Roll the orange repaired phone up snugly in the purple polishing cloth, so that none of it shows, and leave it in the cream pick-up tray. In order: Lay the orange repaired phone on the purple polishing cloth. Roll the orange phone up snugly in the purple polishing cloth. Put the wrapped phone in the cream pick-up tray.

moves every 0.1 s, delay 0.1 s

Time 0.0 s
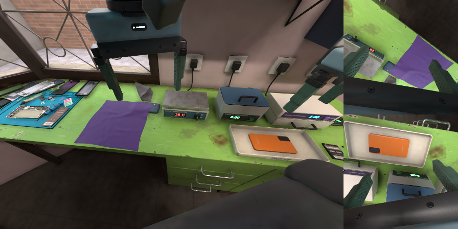C548 R586551302501600500403501474110e639512249 L487539300500600500403500474110e419502268

hold
B501502499
B502506496
B504512492
B506519489
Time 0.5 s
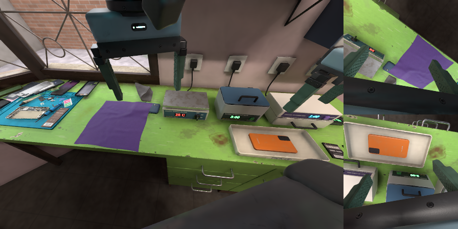C549 R586551302500600500403500474110e639512249 L486539300500600500403500474110e419502268

B508524486
B510528483
B511532481
B512534480
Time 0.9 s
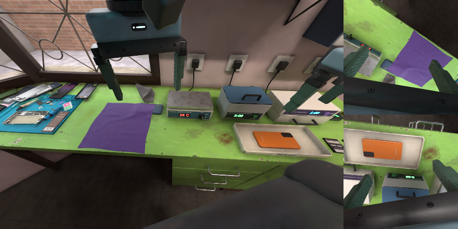C548 R586551302500600500403500474110e641512250 L486539300500600500403500474110e421502267

B512535479
B512534479
B512533480
B511531481
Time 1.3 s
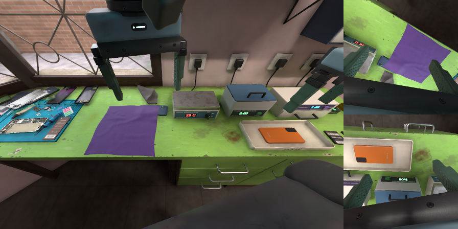C548 R586551302501600500403501474110e641512250 L487539300500600500403500474110e421502267

B510528483
B508523486
B506517490
B504511493
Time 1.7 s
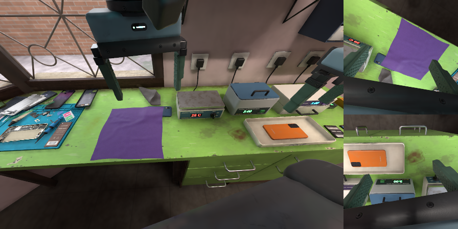C549 R586551302501600500403501474110e641512249 L487539300500600500403500474110e421502268

B502506496
hold
hold
hold
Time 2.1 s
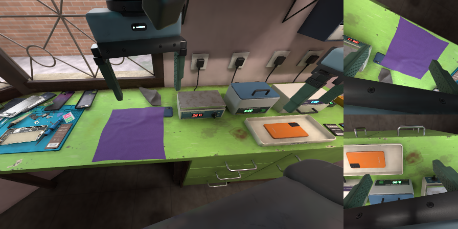C548 R586551302501600500403501474110e639512249 L487539300500600500403500474110e419502268

hold
hold
R502502501500497500476 L495501499500497500460
R506505503500493500500 L489503497500493500460
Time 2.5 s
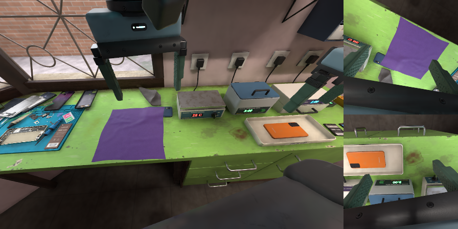C549 R586551302501600500403501474110e639512249 L486539300500600500403500474109e419502268

R510509505500488500500e504509498 L481505494500488500460
R514513506500484500500e503503492 L474507493500484500460
R516514507500482500500e503502491 L471509492500482500460
R516514507500481500500e504509495 L470511491500482500464
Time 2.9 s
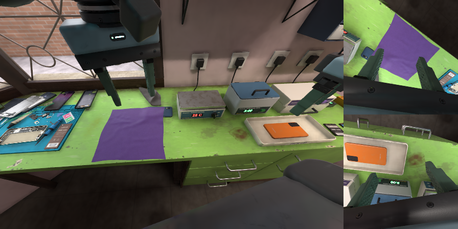C549 R591556304500600500410500455086e641515248 L477541298500600501410500455053e412502265

R516515508501481500500e505513496 L471512492500482500500
R517516508501482500500 L471512492499482500500
R516516508500482500500 L470514492499482500500
R516516507500481499500 L470516492500482500500
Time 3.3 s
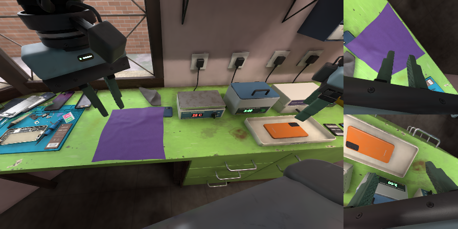C548 R598563307500600500426500432086e642520245 L464547294500600500426500433024e399504260

R516517507500481499500 L471517492500482500500
R516517507500482500500 L471517491500482500500e476506481
R516518508500482500500 L471518491500482500500e477506480
R517518508501481500500 L471520492500482500500e478508480
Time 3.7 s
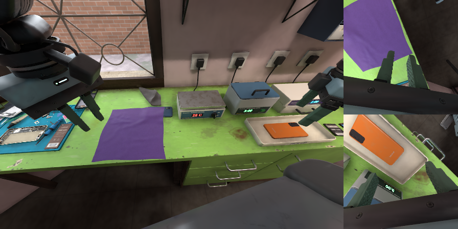C549 R605570310500600500448500415086e643521244 L452555290500600500447500415024e388508252

R516519507501481500500 L470522492500482500500
R516519507500482500500 L470522492500481500500
R516520508500482500500 L470523492499481500500
R516521508501481500500 L471525492499482500500
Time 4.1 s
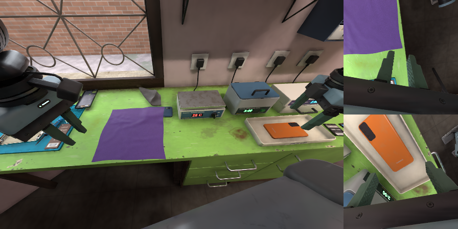C548 R613578314500600500474500404086e643521243 L439564287500600500473500404024e378512243

R516521507501481499500 L471527492500482500500
R516519507500482499500 L472526492500483501500
R512515506500486500500 L478521494500487501500
R508511504500491500500 L486513497500491500500
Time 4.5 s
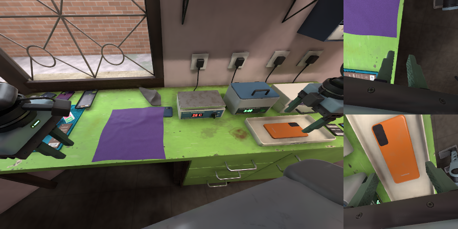C548 R619587317500600500501500400086e644523244 L426575284500600500498500400024e370520235

L494507498
R501502500 L498502499
hold
hold
hold
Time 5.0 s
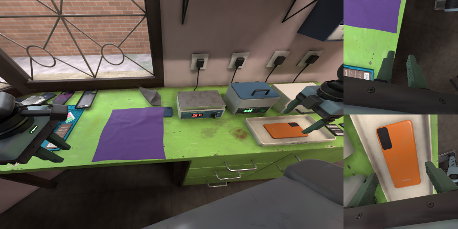C548 R621589317500600500506500400086e644524244 L424578283500600500504500400024e367522231

hold
R500505499
R500512498
R500522498
R501528498
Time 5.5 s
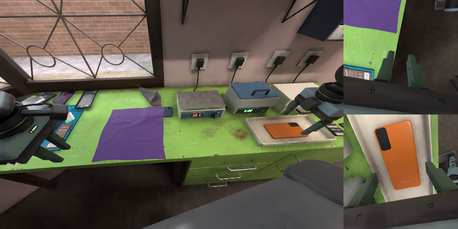C548 R621592317500600500506500400086e644524244 L424578283500600500504500400024e367522232

R501527498
R500520499
R500512499
R500507500
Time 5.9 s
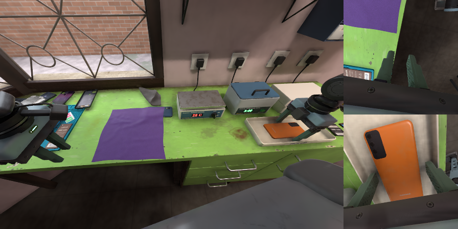C549 R621603316500600499506499400086e644525246 L424578283500600500504500400024e367522231

hold
hold
R500502500
R500500500501500501460
R500499500501500501460
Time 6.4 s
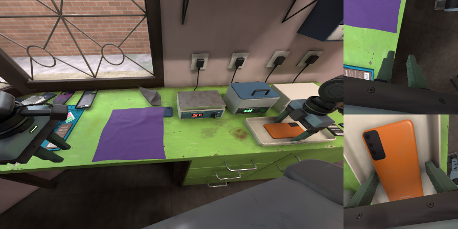C548 R621603316501600499506499400086e644526246 L424578283500600500504500400024e367522232

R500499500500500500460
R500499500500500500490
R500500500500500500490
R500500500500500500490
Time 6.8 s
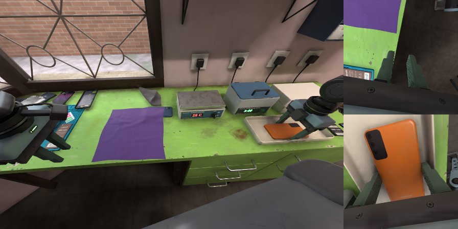C548 R621603316500600500506500400072e644525246 L424578283500600500504500400024e367522232

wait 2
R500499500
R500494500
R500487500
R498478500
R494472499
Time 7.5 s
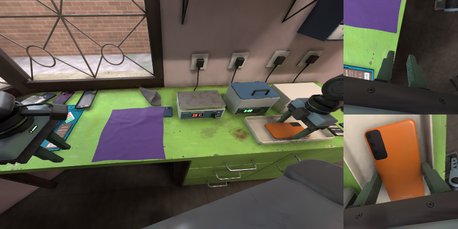C549 R621601316500600500506500400072e644525245 L424578283500600500504500400024e367522231

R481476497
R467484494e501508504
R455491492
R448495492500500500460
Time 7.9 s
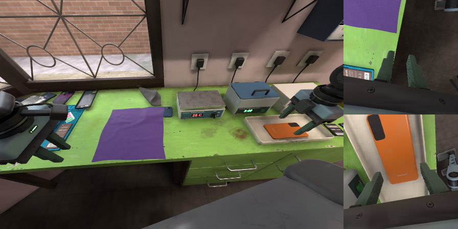C548 R613591315500600500506500400062e644524245 L424578283500600500504500400024e367522232

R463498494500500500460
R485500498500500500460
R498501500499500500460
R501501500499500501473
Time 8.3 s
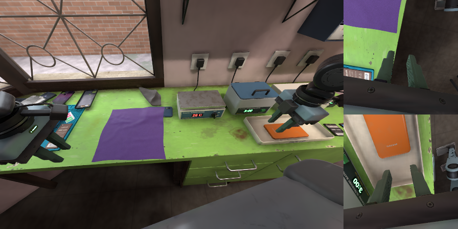C549 R598589313501600501506501400028e644531250 L424578283500600500504500400024e367522231

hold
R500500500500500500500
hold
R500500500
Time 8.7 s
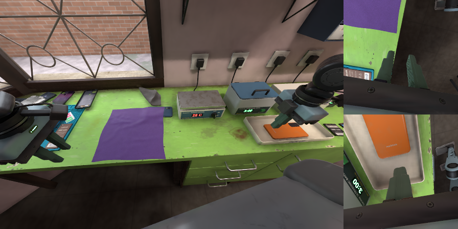C548 R598590313500600500506500400000e644531251 L424578283500600500504500400024e367522232

R503500501500500500540
R509500502500500500540
R518501503500500500540
R529502505500499500540
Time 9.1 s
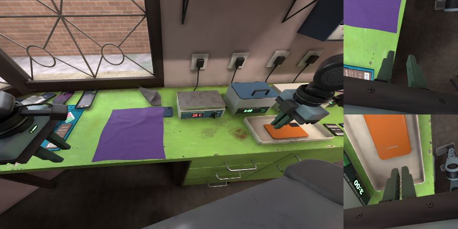C549 R600590313500600500506500400013e644530250 L424578283500600500504500400024e367522231

R537502506500499500540
R539501507501499500540
R533501506501500500530
R523501504
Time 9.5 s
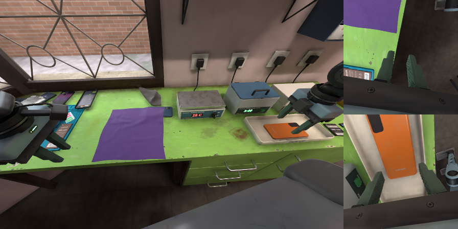C548 R614590315500600500507500400071e644524245 L424578283500600500504500400024e367522231

R512501502
hold
hold
hold
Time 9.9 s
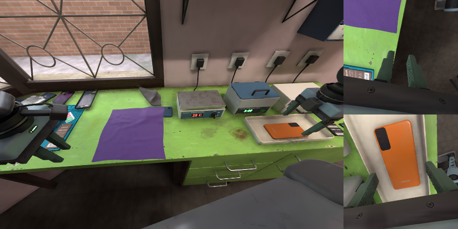C549 R621591316500600500507500400086e644523243 L424578283500600500504500400024e367522231

R500506501
R500513501
R500521501
R501526501
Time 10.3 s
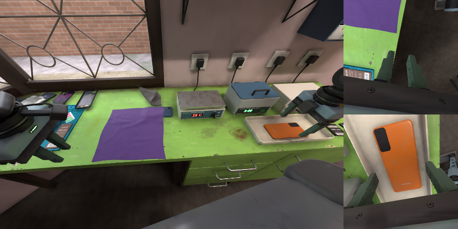C549 R621594316500600500507500400086e644523244 L424578283500600500504500400024e367522232

R500523501
R500517500
R500510500
R500507500
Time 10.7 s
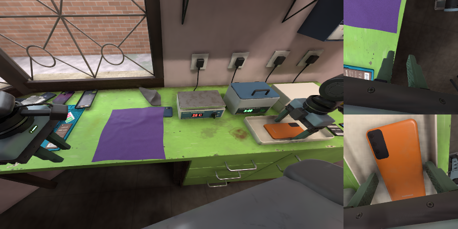C549 R621603317500600500507500400086e644526246 L424578283500600500504500400024e367522231

hold
hold
hold
R500502500
R500500500501500501460
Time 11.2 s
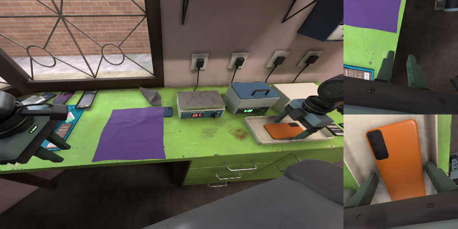C548 R621603317500600500507499400086e644526247 L424578283500600500504500400024e367522232

R500499500501500501460
R499499500500500500460
R499500500500500500490
R500500500500500500490
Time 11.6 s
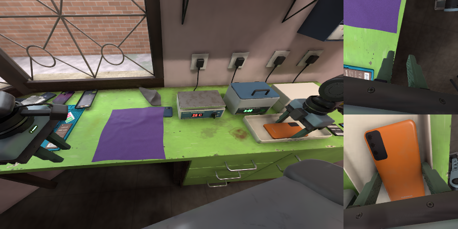C548 R621603317500600500507500400072e644526246 L424578283500600500504500400024e367522232

R500500500500500500490
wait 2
R500499500
R500494500
R500487500
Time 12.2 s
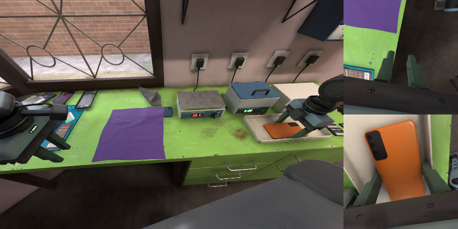C549 R621603317500600500507500400072e644526246 L424578283500600500504500400024e367522231

R498478500
R494472499
R482475497e501501497
R468482494
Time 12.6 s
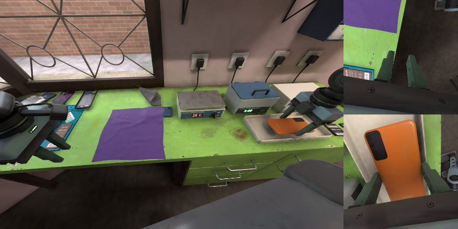C549 R619593316500600500507500400072e644524245 L424578283500600500504500400024e367522231

R455490493
R448495492
R445498492
R445498493
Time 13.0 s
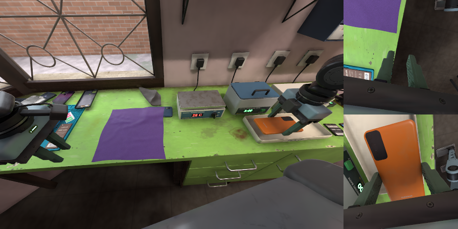C548 R599589314500600500507500400072e644529249 L424578283500600500504500400024e367522232

R445498495
R445499496e476557547
R445499497e469548548
R445499496e464533547
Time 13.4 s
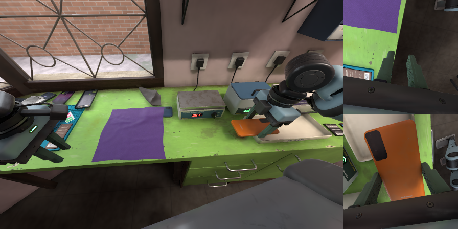C549 R575589312500600500506500400072e638551266 L424578283500600500504500400024e367522231

R444500496e462518545
R445500496e462505542
R445500496499501500500e462496540
R445500497e459490538
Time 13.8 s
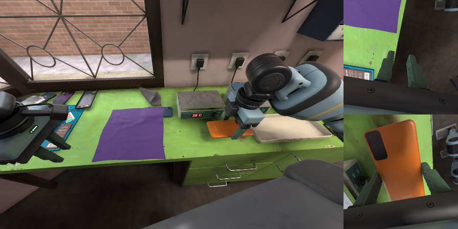C549 R551589311500600500506500400072e622560286 L424578283500600500504500400024e367522232

R445499497e457485535
R445499496e457480531
R445499496500501501500e455478527
R445499497e451486523
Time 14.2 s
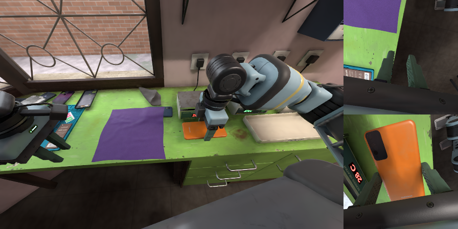C549 R526589310501600500505500400072e603554302 L424578283500600500504500400024e367522232

R445500497e448494519
R445500497e446496515
R445499498e447489511
R445500498e448488507
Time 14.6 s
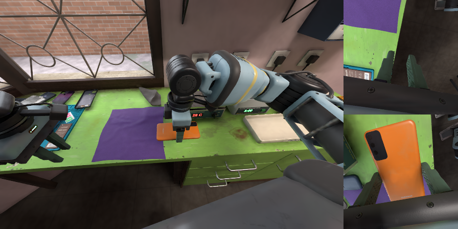C549 R502589309500600500504500400072e581549311 L424577283500600500504500400024e367522231

R447501502500501501500e450492503
R448504506
R449506511
R450508514
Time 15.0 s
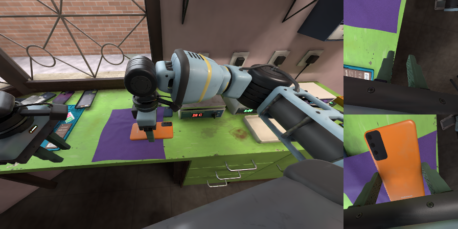C549 R479590311500600500504500400072e559546313 L424578283500600500504500400024e367522231

R453509516
R457509516
R468506513501500500500
R480504508
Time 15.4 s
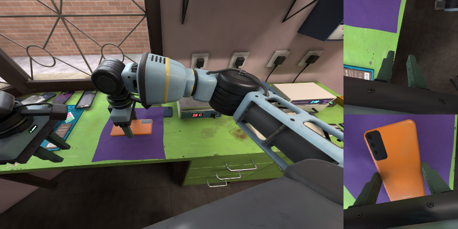C549 R460594318500600499504499400072e538547310 L424577283500600500504500400024e367522231

R491502504
R498501502500500501500
hold
hold
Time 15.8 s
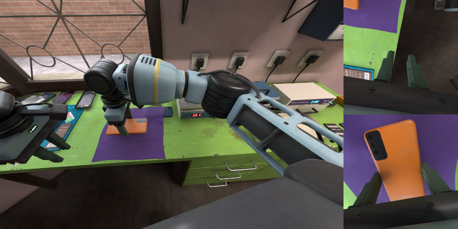C549 R456595319500600500504500400072e532547307 L424577283500600500504500400024e367522231

R501505500500499500500
R501511500500498500500
R502517500500497500500e503507500
R502518499500497500500e503507500
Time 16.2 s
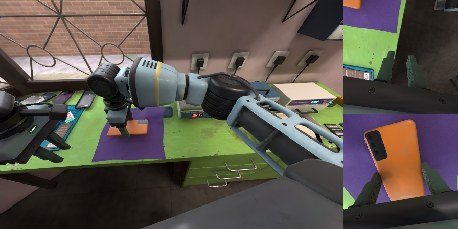C549 R457598319500600500506500400072e533548308 L424578283500600500504500400024e367522231

R501515499e502506500
R501511500
R500506501
R500504500
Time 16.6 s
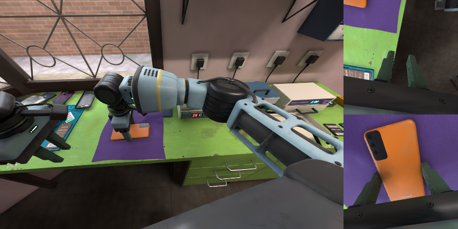C548 R457604319500600500508500400072e534551308 L424578283500600500504500400024e367522232

hold
hold
R500501500500500500506
R500499500500500500515
R500498500
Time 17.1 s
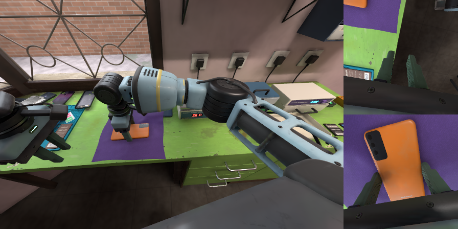C548 R457604319500600500508500400072e533551308 L424578283500600500504500400024e367522232

R500497500
R500493500 L502502501
R501488500 L504506502
R506483496 L506511504
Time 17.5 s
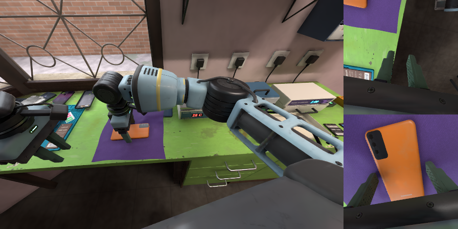C548 R457603319500600500508500400087e534551308 L424578283500600500504500400024e367522232

R512482490500500500460 L508515506
R522488480500500500460 L510517507500499500500
R531495472499500500460 L511518507500498500500
R536499468499500500460e534501509 L511519507
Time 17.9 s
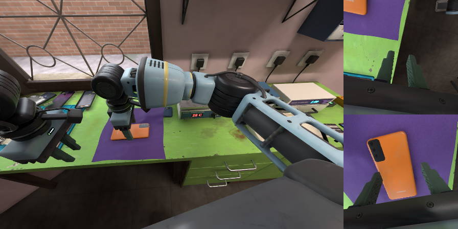C548 R462596314500600501508501400064e539548310 L428584285500600500504500400024e369524236

R536499468 L511518507500499500500
R535499468 L510518506500498500500
R532500471499500499500 L510516506
R524501478 L507512505e505503509
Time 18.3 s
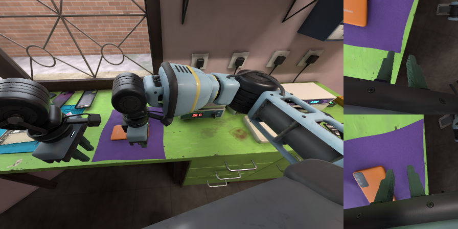C548 R477595301499600501508501400024e553549313 L432592288500600499507499400024e372527242

R515500486 L504508503e503501505
R507500493 L502504501e501500502
Le500498500
hold
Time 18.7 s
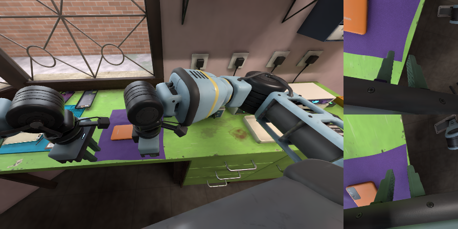C549 R484596294500600500508500400024e559550313 L434596290500600499507499400024e374529245

R500500500 L500500500
R500500500 L500501500
R501505499500501500500 L500505501
R501510497500502500500 L499510501500501500500
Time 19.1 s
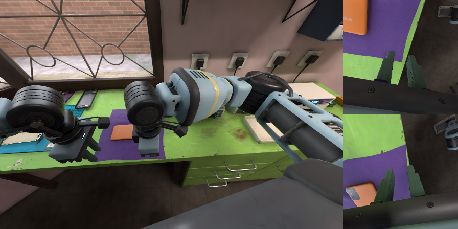C548 R484596294500600500507500400024e559550313 L435596290500600500507500400024e374528245

R502516496500503500500 L499516501500503500500
R502519496500503500500 L499519501500503500500
R502517497 L500516501500502500500
R501512499500501500500 L500512501
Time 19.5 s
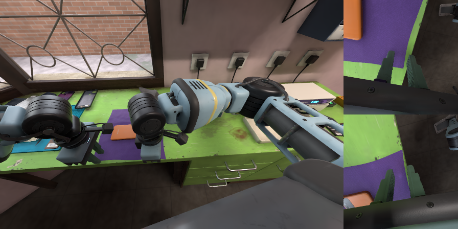C549 R485603292500600500504500400024e559554313 L434603290500600499504499400024e374531246

R500508500 L500508500
R500505500 L499505500
L499506500
hold
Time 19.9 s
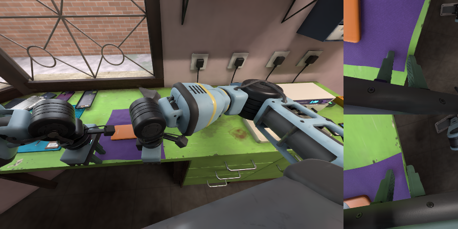C548 R485604292500600501503501400024e559556313 L434605291500600500503500400024e374533247

hold
R500505502499500500494 L499505501499500499493
R499504503499500500488 L499504502499500499490
R499504503 L499504504499500500490
R500504503499500500496 L500504504499500500490
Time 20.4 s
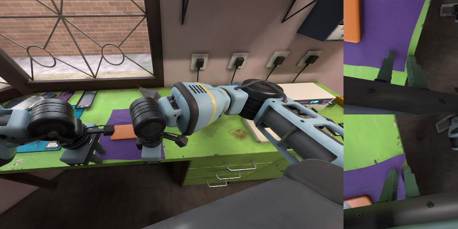C548 R485604293500600501503501400012e559556313 L434605291500600500503500400024e374533247

R500504504 L500504504
R500504504499500500495 L499504503499500500493
R500504505 L499504504500500500493
R500504505 L500504503
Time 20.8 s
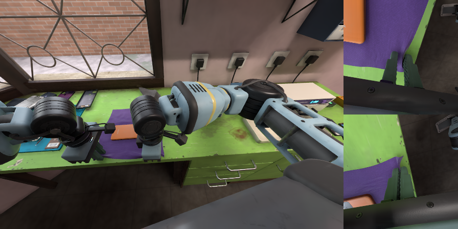C548 R485604294500600500503500400002e560556313 L434605293500600500503500400007e374533248

hold
hold
hold
R500501499 L500502498
R501498495 L500499495
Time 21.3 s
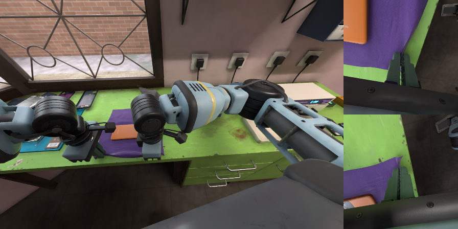C548 R485604295500600500503500400002e560556313 L434605294500600500503500400004e375533248

R501496489 L499496489499500500500
R501492486499500500500 L499493486498500500495
R501485495495500499500 L499487494494500500500
R500480509490500499500 L500482507490500500500
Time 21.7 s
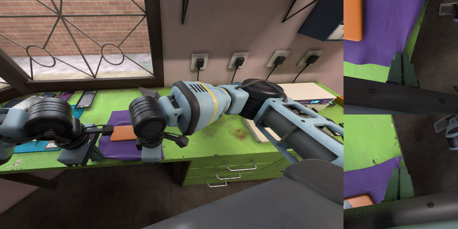C548 R485602291499600500503500400002e559555312 L434603289500600499503499400002e373532246

R499478519486500499500 L500480517487500500500e515489519
R499479523485500499500 L500481521486500499500e519491523
R498482526486500500500 L499483523485500499500e522496526
R498487527486500500500 L499488524485500499500e525499527
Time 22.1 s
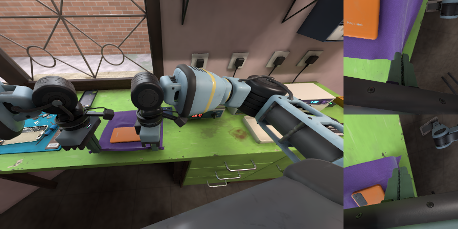C549 R485594297501598481503481402002e561553313 L434595295501598481503481402002e379529252

R498494529486500499500 L499494526485500500500e528504527
R498500530486500499500e489499499 L499499527486500500500e531509530
R498508528486500499500e488496499 L499506526486500500500e534514530
R498512526486500499500e485498499 L499511524486500500500e539517527
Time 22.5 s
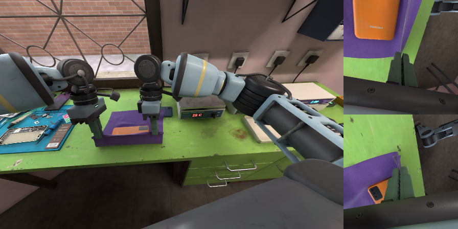C548 R485590309501592460503460408002e558553313 L433591306501591460503460409002e392530264

R499515522487500499500e482505497 L499514519487500500500e537519524
R499517516489500500500 L499515514489500500500e535518520
R499515510493500500500 L499512509492500500500e529512515
R500510506496500500512 L499508506495500500512e521507509
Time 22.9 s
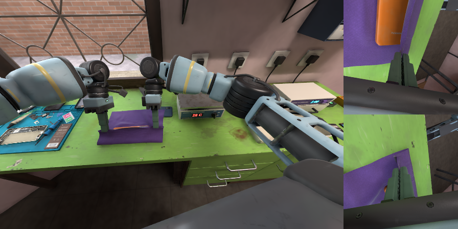C549 R485596318502581442503442419002e551554312 L433597314502582442503442418002e408538274

R500504502498500500500 L500504503498500500500e511503505
hold
R500500500 L499500500
hold
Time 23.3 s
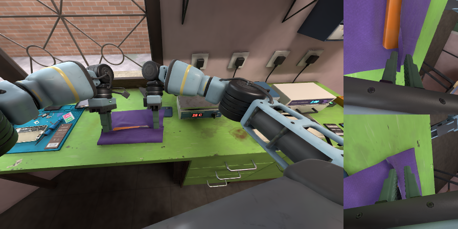C549 R485599320502579439503439421014e548555311 L433599316502579438503438422014e414540277

R500500503502500500500 L500500502502500500500
R499501506505500500500 L500501506505500500500
R499501510509500500500 L499501511510500500500
R499501514513500500510 L499500515513500500510
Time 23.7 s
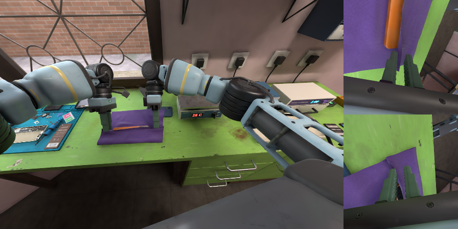C549 R484599321501581441503441419014e548555311 L433599317502581441502441419014e413539277

R499499519516500501500 L499499520515500501500
R498498523516500501500 L499499524516500501500
R498497525516500501500 L499497527517500501500
R496496526516500501500 L499496529517500500500
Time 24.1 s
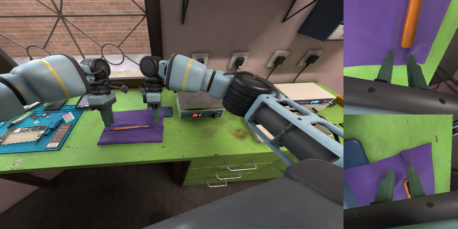C548 R484598329501592460503460408024e550551312 L433599325501591459503459409024e410535275

R496495527517500501500e501486501 L499496530516500500500
R497495527517500501500e502487501 L499496530516500501500
R498495526515500501500e501488501 L499495529516500501500
R498495523513500501500e502492500 L499496526514500500500
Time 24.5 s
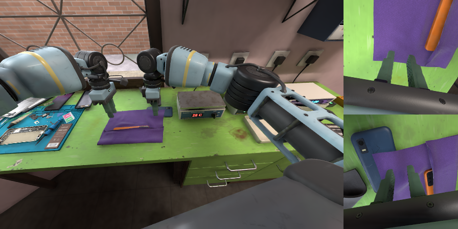C549 R483597340500599484503484401024e551546313 L432597338500599483503483402024e409533275

R497496517510500501500e501495500 L499497519510500500500
R498498511507500500500 L500498512507500500500
hold
R500499501501500500500
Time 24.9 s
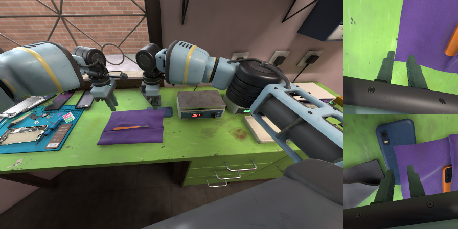C549 R482595348500600499503499400024e551543313 L432596346500600499503499400024e409531274

R500500500
hold
R500501499 L500502500
R502506497 L500509500
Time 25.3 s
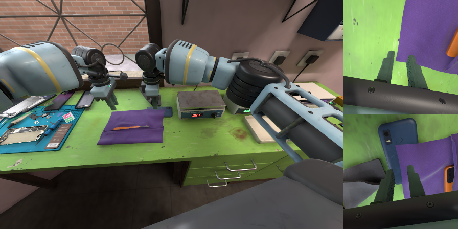C549 R482595348500600500503500400024e551543313 L432595347501600500503500400024e409531274

R504512496 L500516500
R504516497 L500520499
R503516497 L501519500
R502513498 L500515500
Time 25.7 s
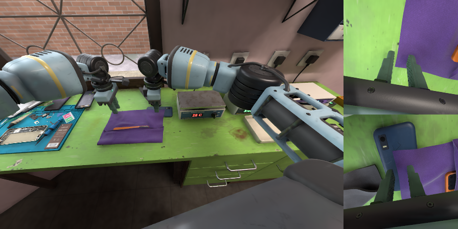C549 R483600347500600500503500400024e552545313 L432602347500600500503500400024e409534275

R501508499500500500494 L500509500500500500494
R500504499 L500506498
R500504498500500500492 L500505497500500500488
R500504497 L500505497
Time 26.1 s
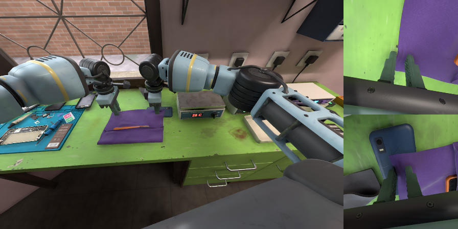C548 R484602347500600500503500400013e553547313 L432605346500600500503500400012e409536275

R500504497500500500496 L500505497500500500496
R501504496 L500505496
R501504497499500500495 L500505496500500500495
R500504496 L500505496
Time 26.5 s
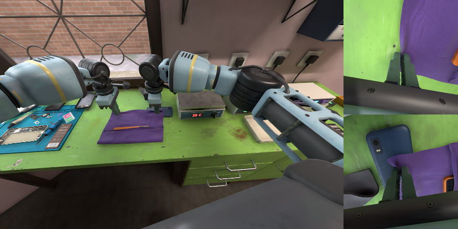C548 R484602345500600501503501400002e554547313 L432604345500600500503500400002e407536274

R500504497 L499505496
hold
R501504499
hold
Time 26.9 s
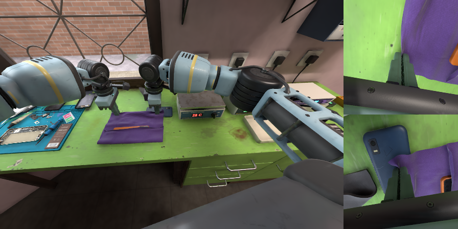C548 R484602344500600500503500400002e554547313 L432604344500600500503500400002e406535274

hold
hold
R500500498501500500500 L499500497501500500500
R501495496503500500500 L499493495502500500500
R501487493506500500500 L499483493505499500500
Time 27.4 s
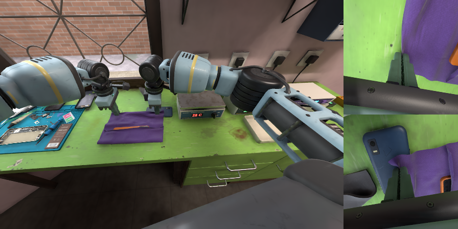C548 R484602344499600501503501400002e555547313 L432604343500600501502501400002e405535273

R501480490508500500500e510485501 L500475491508499501500e480477485
R502478486509500500500e505489502 L500474486510500501500e477475481
R502480483510500500500e510486501 L500476483510500500500e475477478
R502484480510500501500e509485501 L500480479510500500500
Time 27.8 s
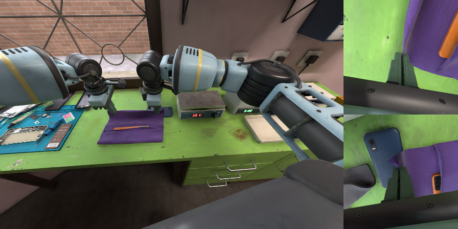C548 R484595340500599512503512401002e559543314 L432595339499599512503512401002e397526267

R502486477510500501500 L500482477510500500500
R502492475510500500500 L500487474511500501500
R502495474511500500500 L500491473511500501500
R502500473511500500500 L501497472511500500500
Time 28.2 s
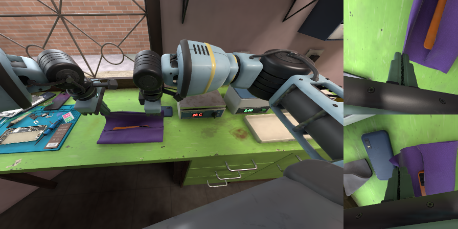C549 R484588330498596528503528404002e563537313 L433587329499596528503528404002e386519256

R502503473511500500500 L500502472511500500500
R502508475510501500500 L499507473511500501500
R502512477510501500500 L500512475510500501500
R502516480510500500500 L500515478510499501500e488509487
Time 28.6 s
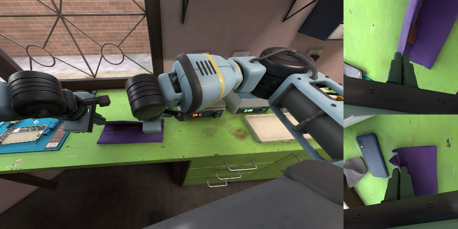C548 R485589319498590544502544410002e561537313 L433587317499590544503544410002e377518246

R502517483510500500500 L499517481510499501500e489511489
R502518488509500500500 L499518486509500501500e493514494
R501517491507500500500 L499518490507500501500
R501513495505500499500 L499514493505500501500
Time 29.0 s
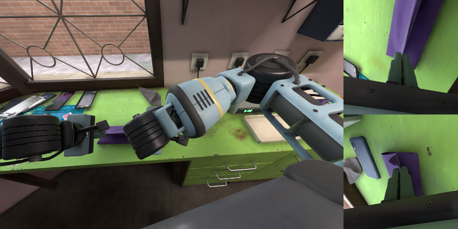C548 R485597312497582557502557418002e555540313 L434595309499582557502557418002e372524241

R501508497504500499512 L499508496504499500512
R501504498 L498504499
hold
L500501501500500501500
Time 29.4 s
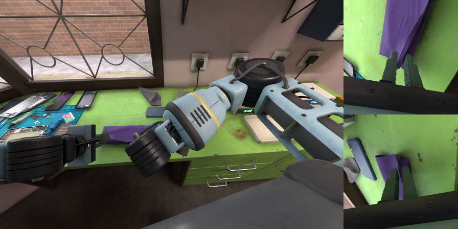C548 R485600310498578562503562422014e552543313 L433598307499579561503561421014e370528240

R500500500499500500500 L500501500
R500500498497500500500 L500501497497500500500
R500500494493500500500 L499501494493500500500
R499500489488500499500 L498499490488500500500
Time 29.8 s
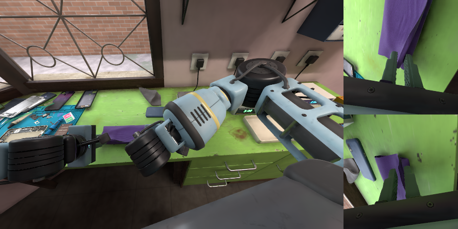C549 R485600309498580560503560420014e553543313 L433599306498580560503560420014e371528240

R496498487484500499540 L495496486484500500540
R490491489482501499540 L487490485482500499540e497489489
R484484493482500499540e496494500 L479483487481500499540e493493484
R478482498482500499540 L473478489481500499540
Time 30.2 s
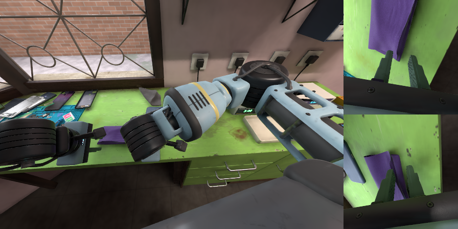C548 R483599304499591541503541409029e554543313 L430597301498591542503542409036e370523238

R474482502483500499540 L471475490482500499529
R470487507485500500540 L469474490484500499500e493500485
R466492512487500500538 L467472491486500500500e494503488
R463496516489500500500 L465471492488500500500e496497488
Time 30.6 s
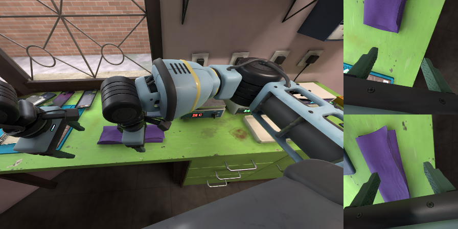C549 R472592305499599517503517401087e548542312 L418586297500599517503517401080e367521231

R464499517491500500500 L467472494490500500500e497498491
R472500514493500500500 L476479496493500500500e497504495
R482500510496500500500 L485488497495500500500
R492500506 L492494499
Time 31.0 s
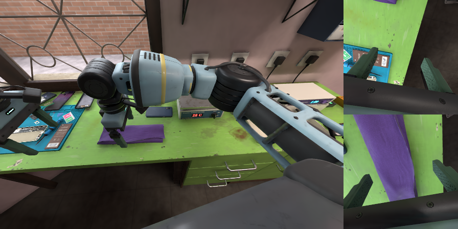C548 R458591312500600501503501400110e535543309 L405575294500600502503502400080e366522227

R498500502
hold
R500500500500500500500
hold
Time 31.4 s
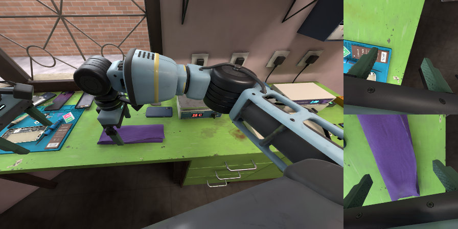C548 R456591313500600500503500400110e533543308 L403573294500600500503500400080e365522227

R500501501
R500507505
R500515510
R499522508
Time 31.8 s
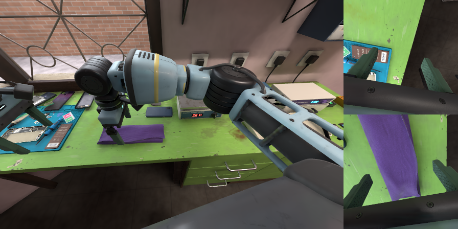C548 R456592314500600500503500400110e533543308 L403573294500600500503500400080e366522227

R499525503
R500522501
R500517500
R500511500
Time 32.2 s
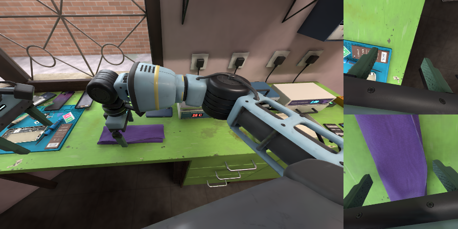C549 R456601316500600500503500400110e533549307 L403573294500600500503500400080e366522227

R500507500
hold
hold
hold
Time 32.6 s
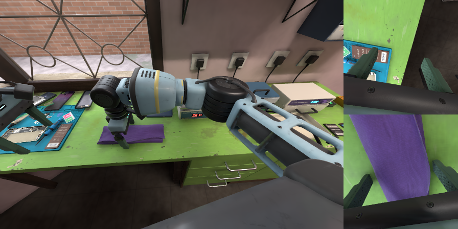C548 R456605316500600500503500400110e533550307 L403573294500600500503500400080e366522227

R500502500500499500460
R500502500500499500460
R500502500500500500460
R500502501500501500460
R500502501500500500490
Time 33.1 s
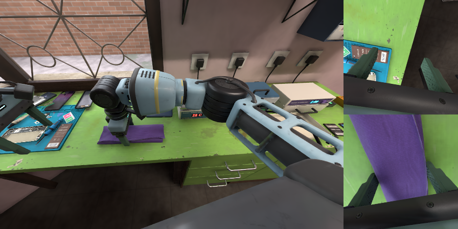C548 R456605316500600500504500400077e533550307 L403573294500600500503500400080e365522227

R500502501500500500490
R500502501500500500490
R500502501500500500490
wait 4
R500496501
R501489501e501490502
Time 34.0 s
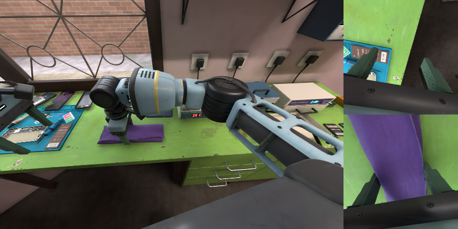C548 R456605316500600500504500400074e532550307 L403573294500600500503500400080e366522227

R501477500
R503468499
R511466497
R522471496
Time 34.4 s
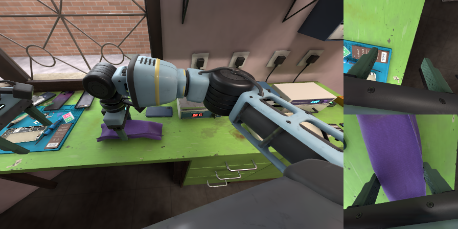C548 R457594316500600500504500400074e533545308 L403573293500600500503500400080e366521227

R536479494
R547485491
R553490490e551497510
R555493492499501499500e554497507
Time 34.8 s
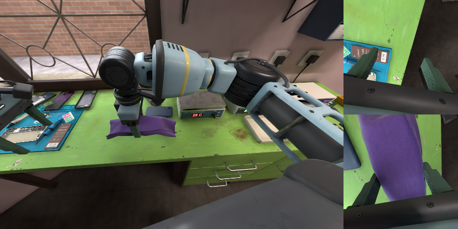C549 R473585312499600501504501400074e547541312 L403573293500600500503500400080e366522227

R556495496e554499503
R556497499e555502499
R557499501499499500500e556502495
R557501502e557503491
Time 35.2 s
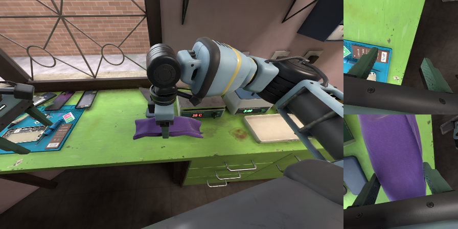C548 R497584311500600500503500400074e571542313 L403573294500600500503500400080e366522227

R557500503500499499500e555503487
R556499503e554501483 L500499500
R556499503e555500478
R556499503500499500500e554500473
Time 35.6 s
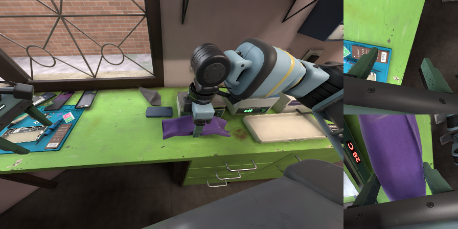C549 R522584311500600500504500400074e595542307 L403573293500600500503500400080e366521227

R556500503e553499468
R556500503
R556499503
R556500503500499500500
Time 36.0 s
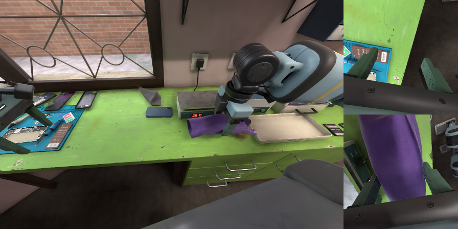C548 R547584312500600500505500400074e618543293 L403573294500600500503500400080e365522227

R556500504
R556499504
R555499504500500499500
R555500504500499499500
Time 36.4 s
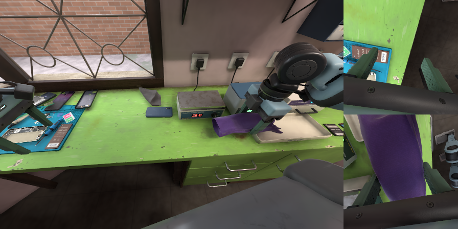C549 R572584313499600500506500400074e634542274 L403573294500600500503500400080e365522227

R555500505
R554500506
R552501507501500500500
R551502508e509498474
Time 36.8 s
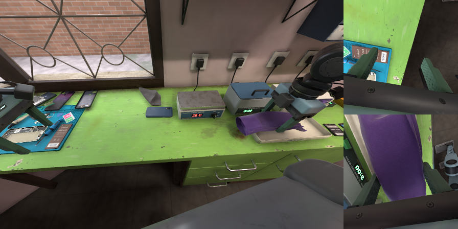C548 R595585315499600500507500400074e643540257 L403573294500600500503500400080e365522227

R549502508e506501480
R545502508
R534501506
R521501504
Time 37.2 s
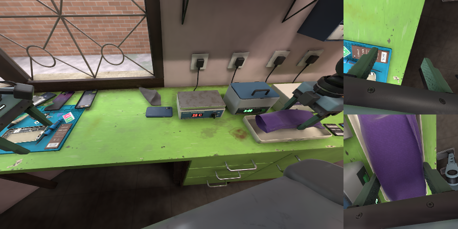C549 R616586317499600500508500400074e645539247 L403573294500600500503500400080e365522227

R509500502
R503499501500500499500
hold
hold
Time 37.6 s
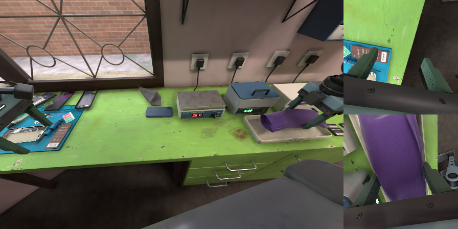C549 R620586318500600500508500400074e645539245 L403573294500600500503500400080e366522227

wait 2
R499504500
R499509501
R500517502
R499524503500499500500
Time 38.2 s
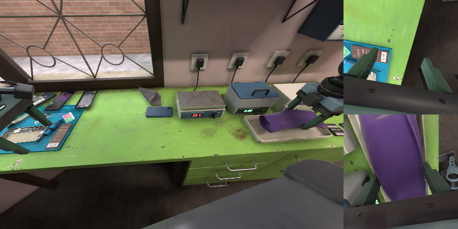C549 R620588318500600500507500400074e645539246 L403573294500600500503500400080e366522227

R499527503
R499526502
R500521501
R500516501
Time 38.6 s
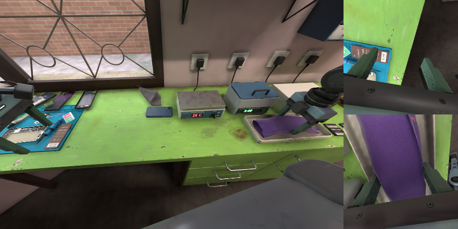C549 R619599319500600500509500400074e645539247 L403573294500600500503500400080e366522227

R500509501
R500505500
hold
R500502499
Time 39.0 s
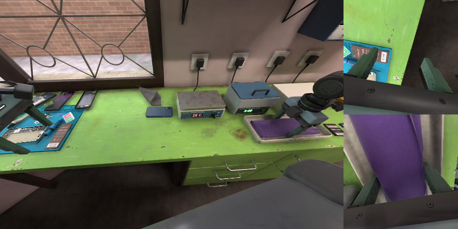C548 R620603320500600500508500400074e645540248 L403573294500600500503500400080e366522227

hold
hold
R500501499
R500500499500500501516
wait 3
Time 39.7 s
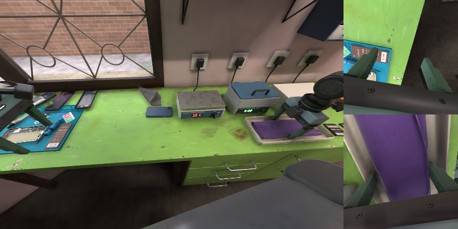C548 R619603320500600500509500400089e645540247 L403573294500600500503500400080e366522227

R500500501
R500497501
R500493501
R500486500
R500480499
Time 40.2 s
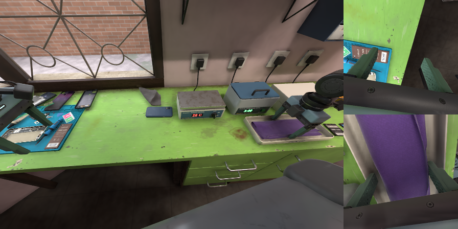C549 R619601320499600500508500400090e645540247 L403573294500600500503500400080e366522227

R501474498
R501468496
R500463493e501501497
R500460491500500499500
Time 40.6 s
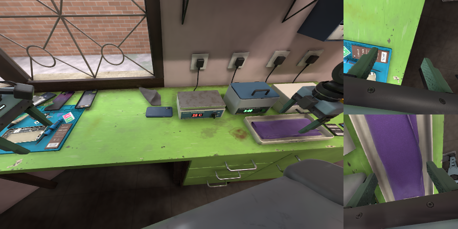C549 R620589318499600500508500400090e645539246 L403573294500600500503500400080e366522227

R501460490
R501464490
R501474493
R500484496
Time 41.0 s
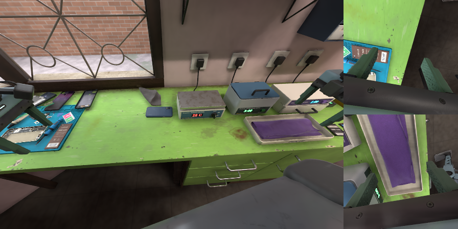C548 R620572314500600501508501400090e646539244 L403573294500600500503500400080e366522227

R500492498
hold
hold
hold
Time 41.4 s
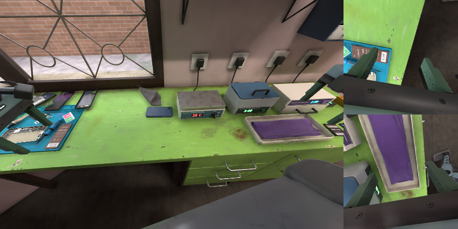C548 R620569313500600500508500400090e646538244 L403573294500600500503500400080e366522227

hold
hold
hold
hold
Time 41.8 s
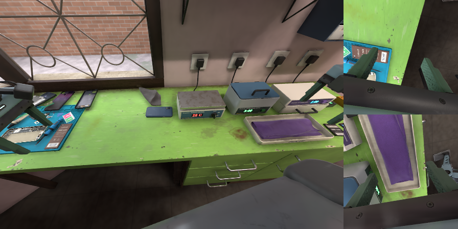C548 R620570313500600500508500400090e646538244 L403573294500600500503500400080e366522227

hold
hold
hold
hold
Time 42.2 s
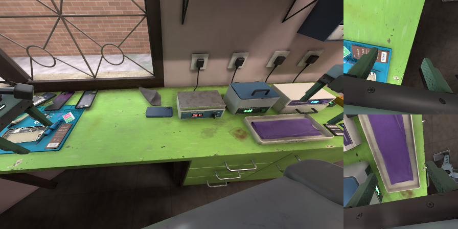C548 R620570313500600500508500400090e646538244 L403573294500600500503500400080e366522227

done
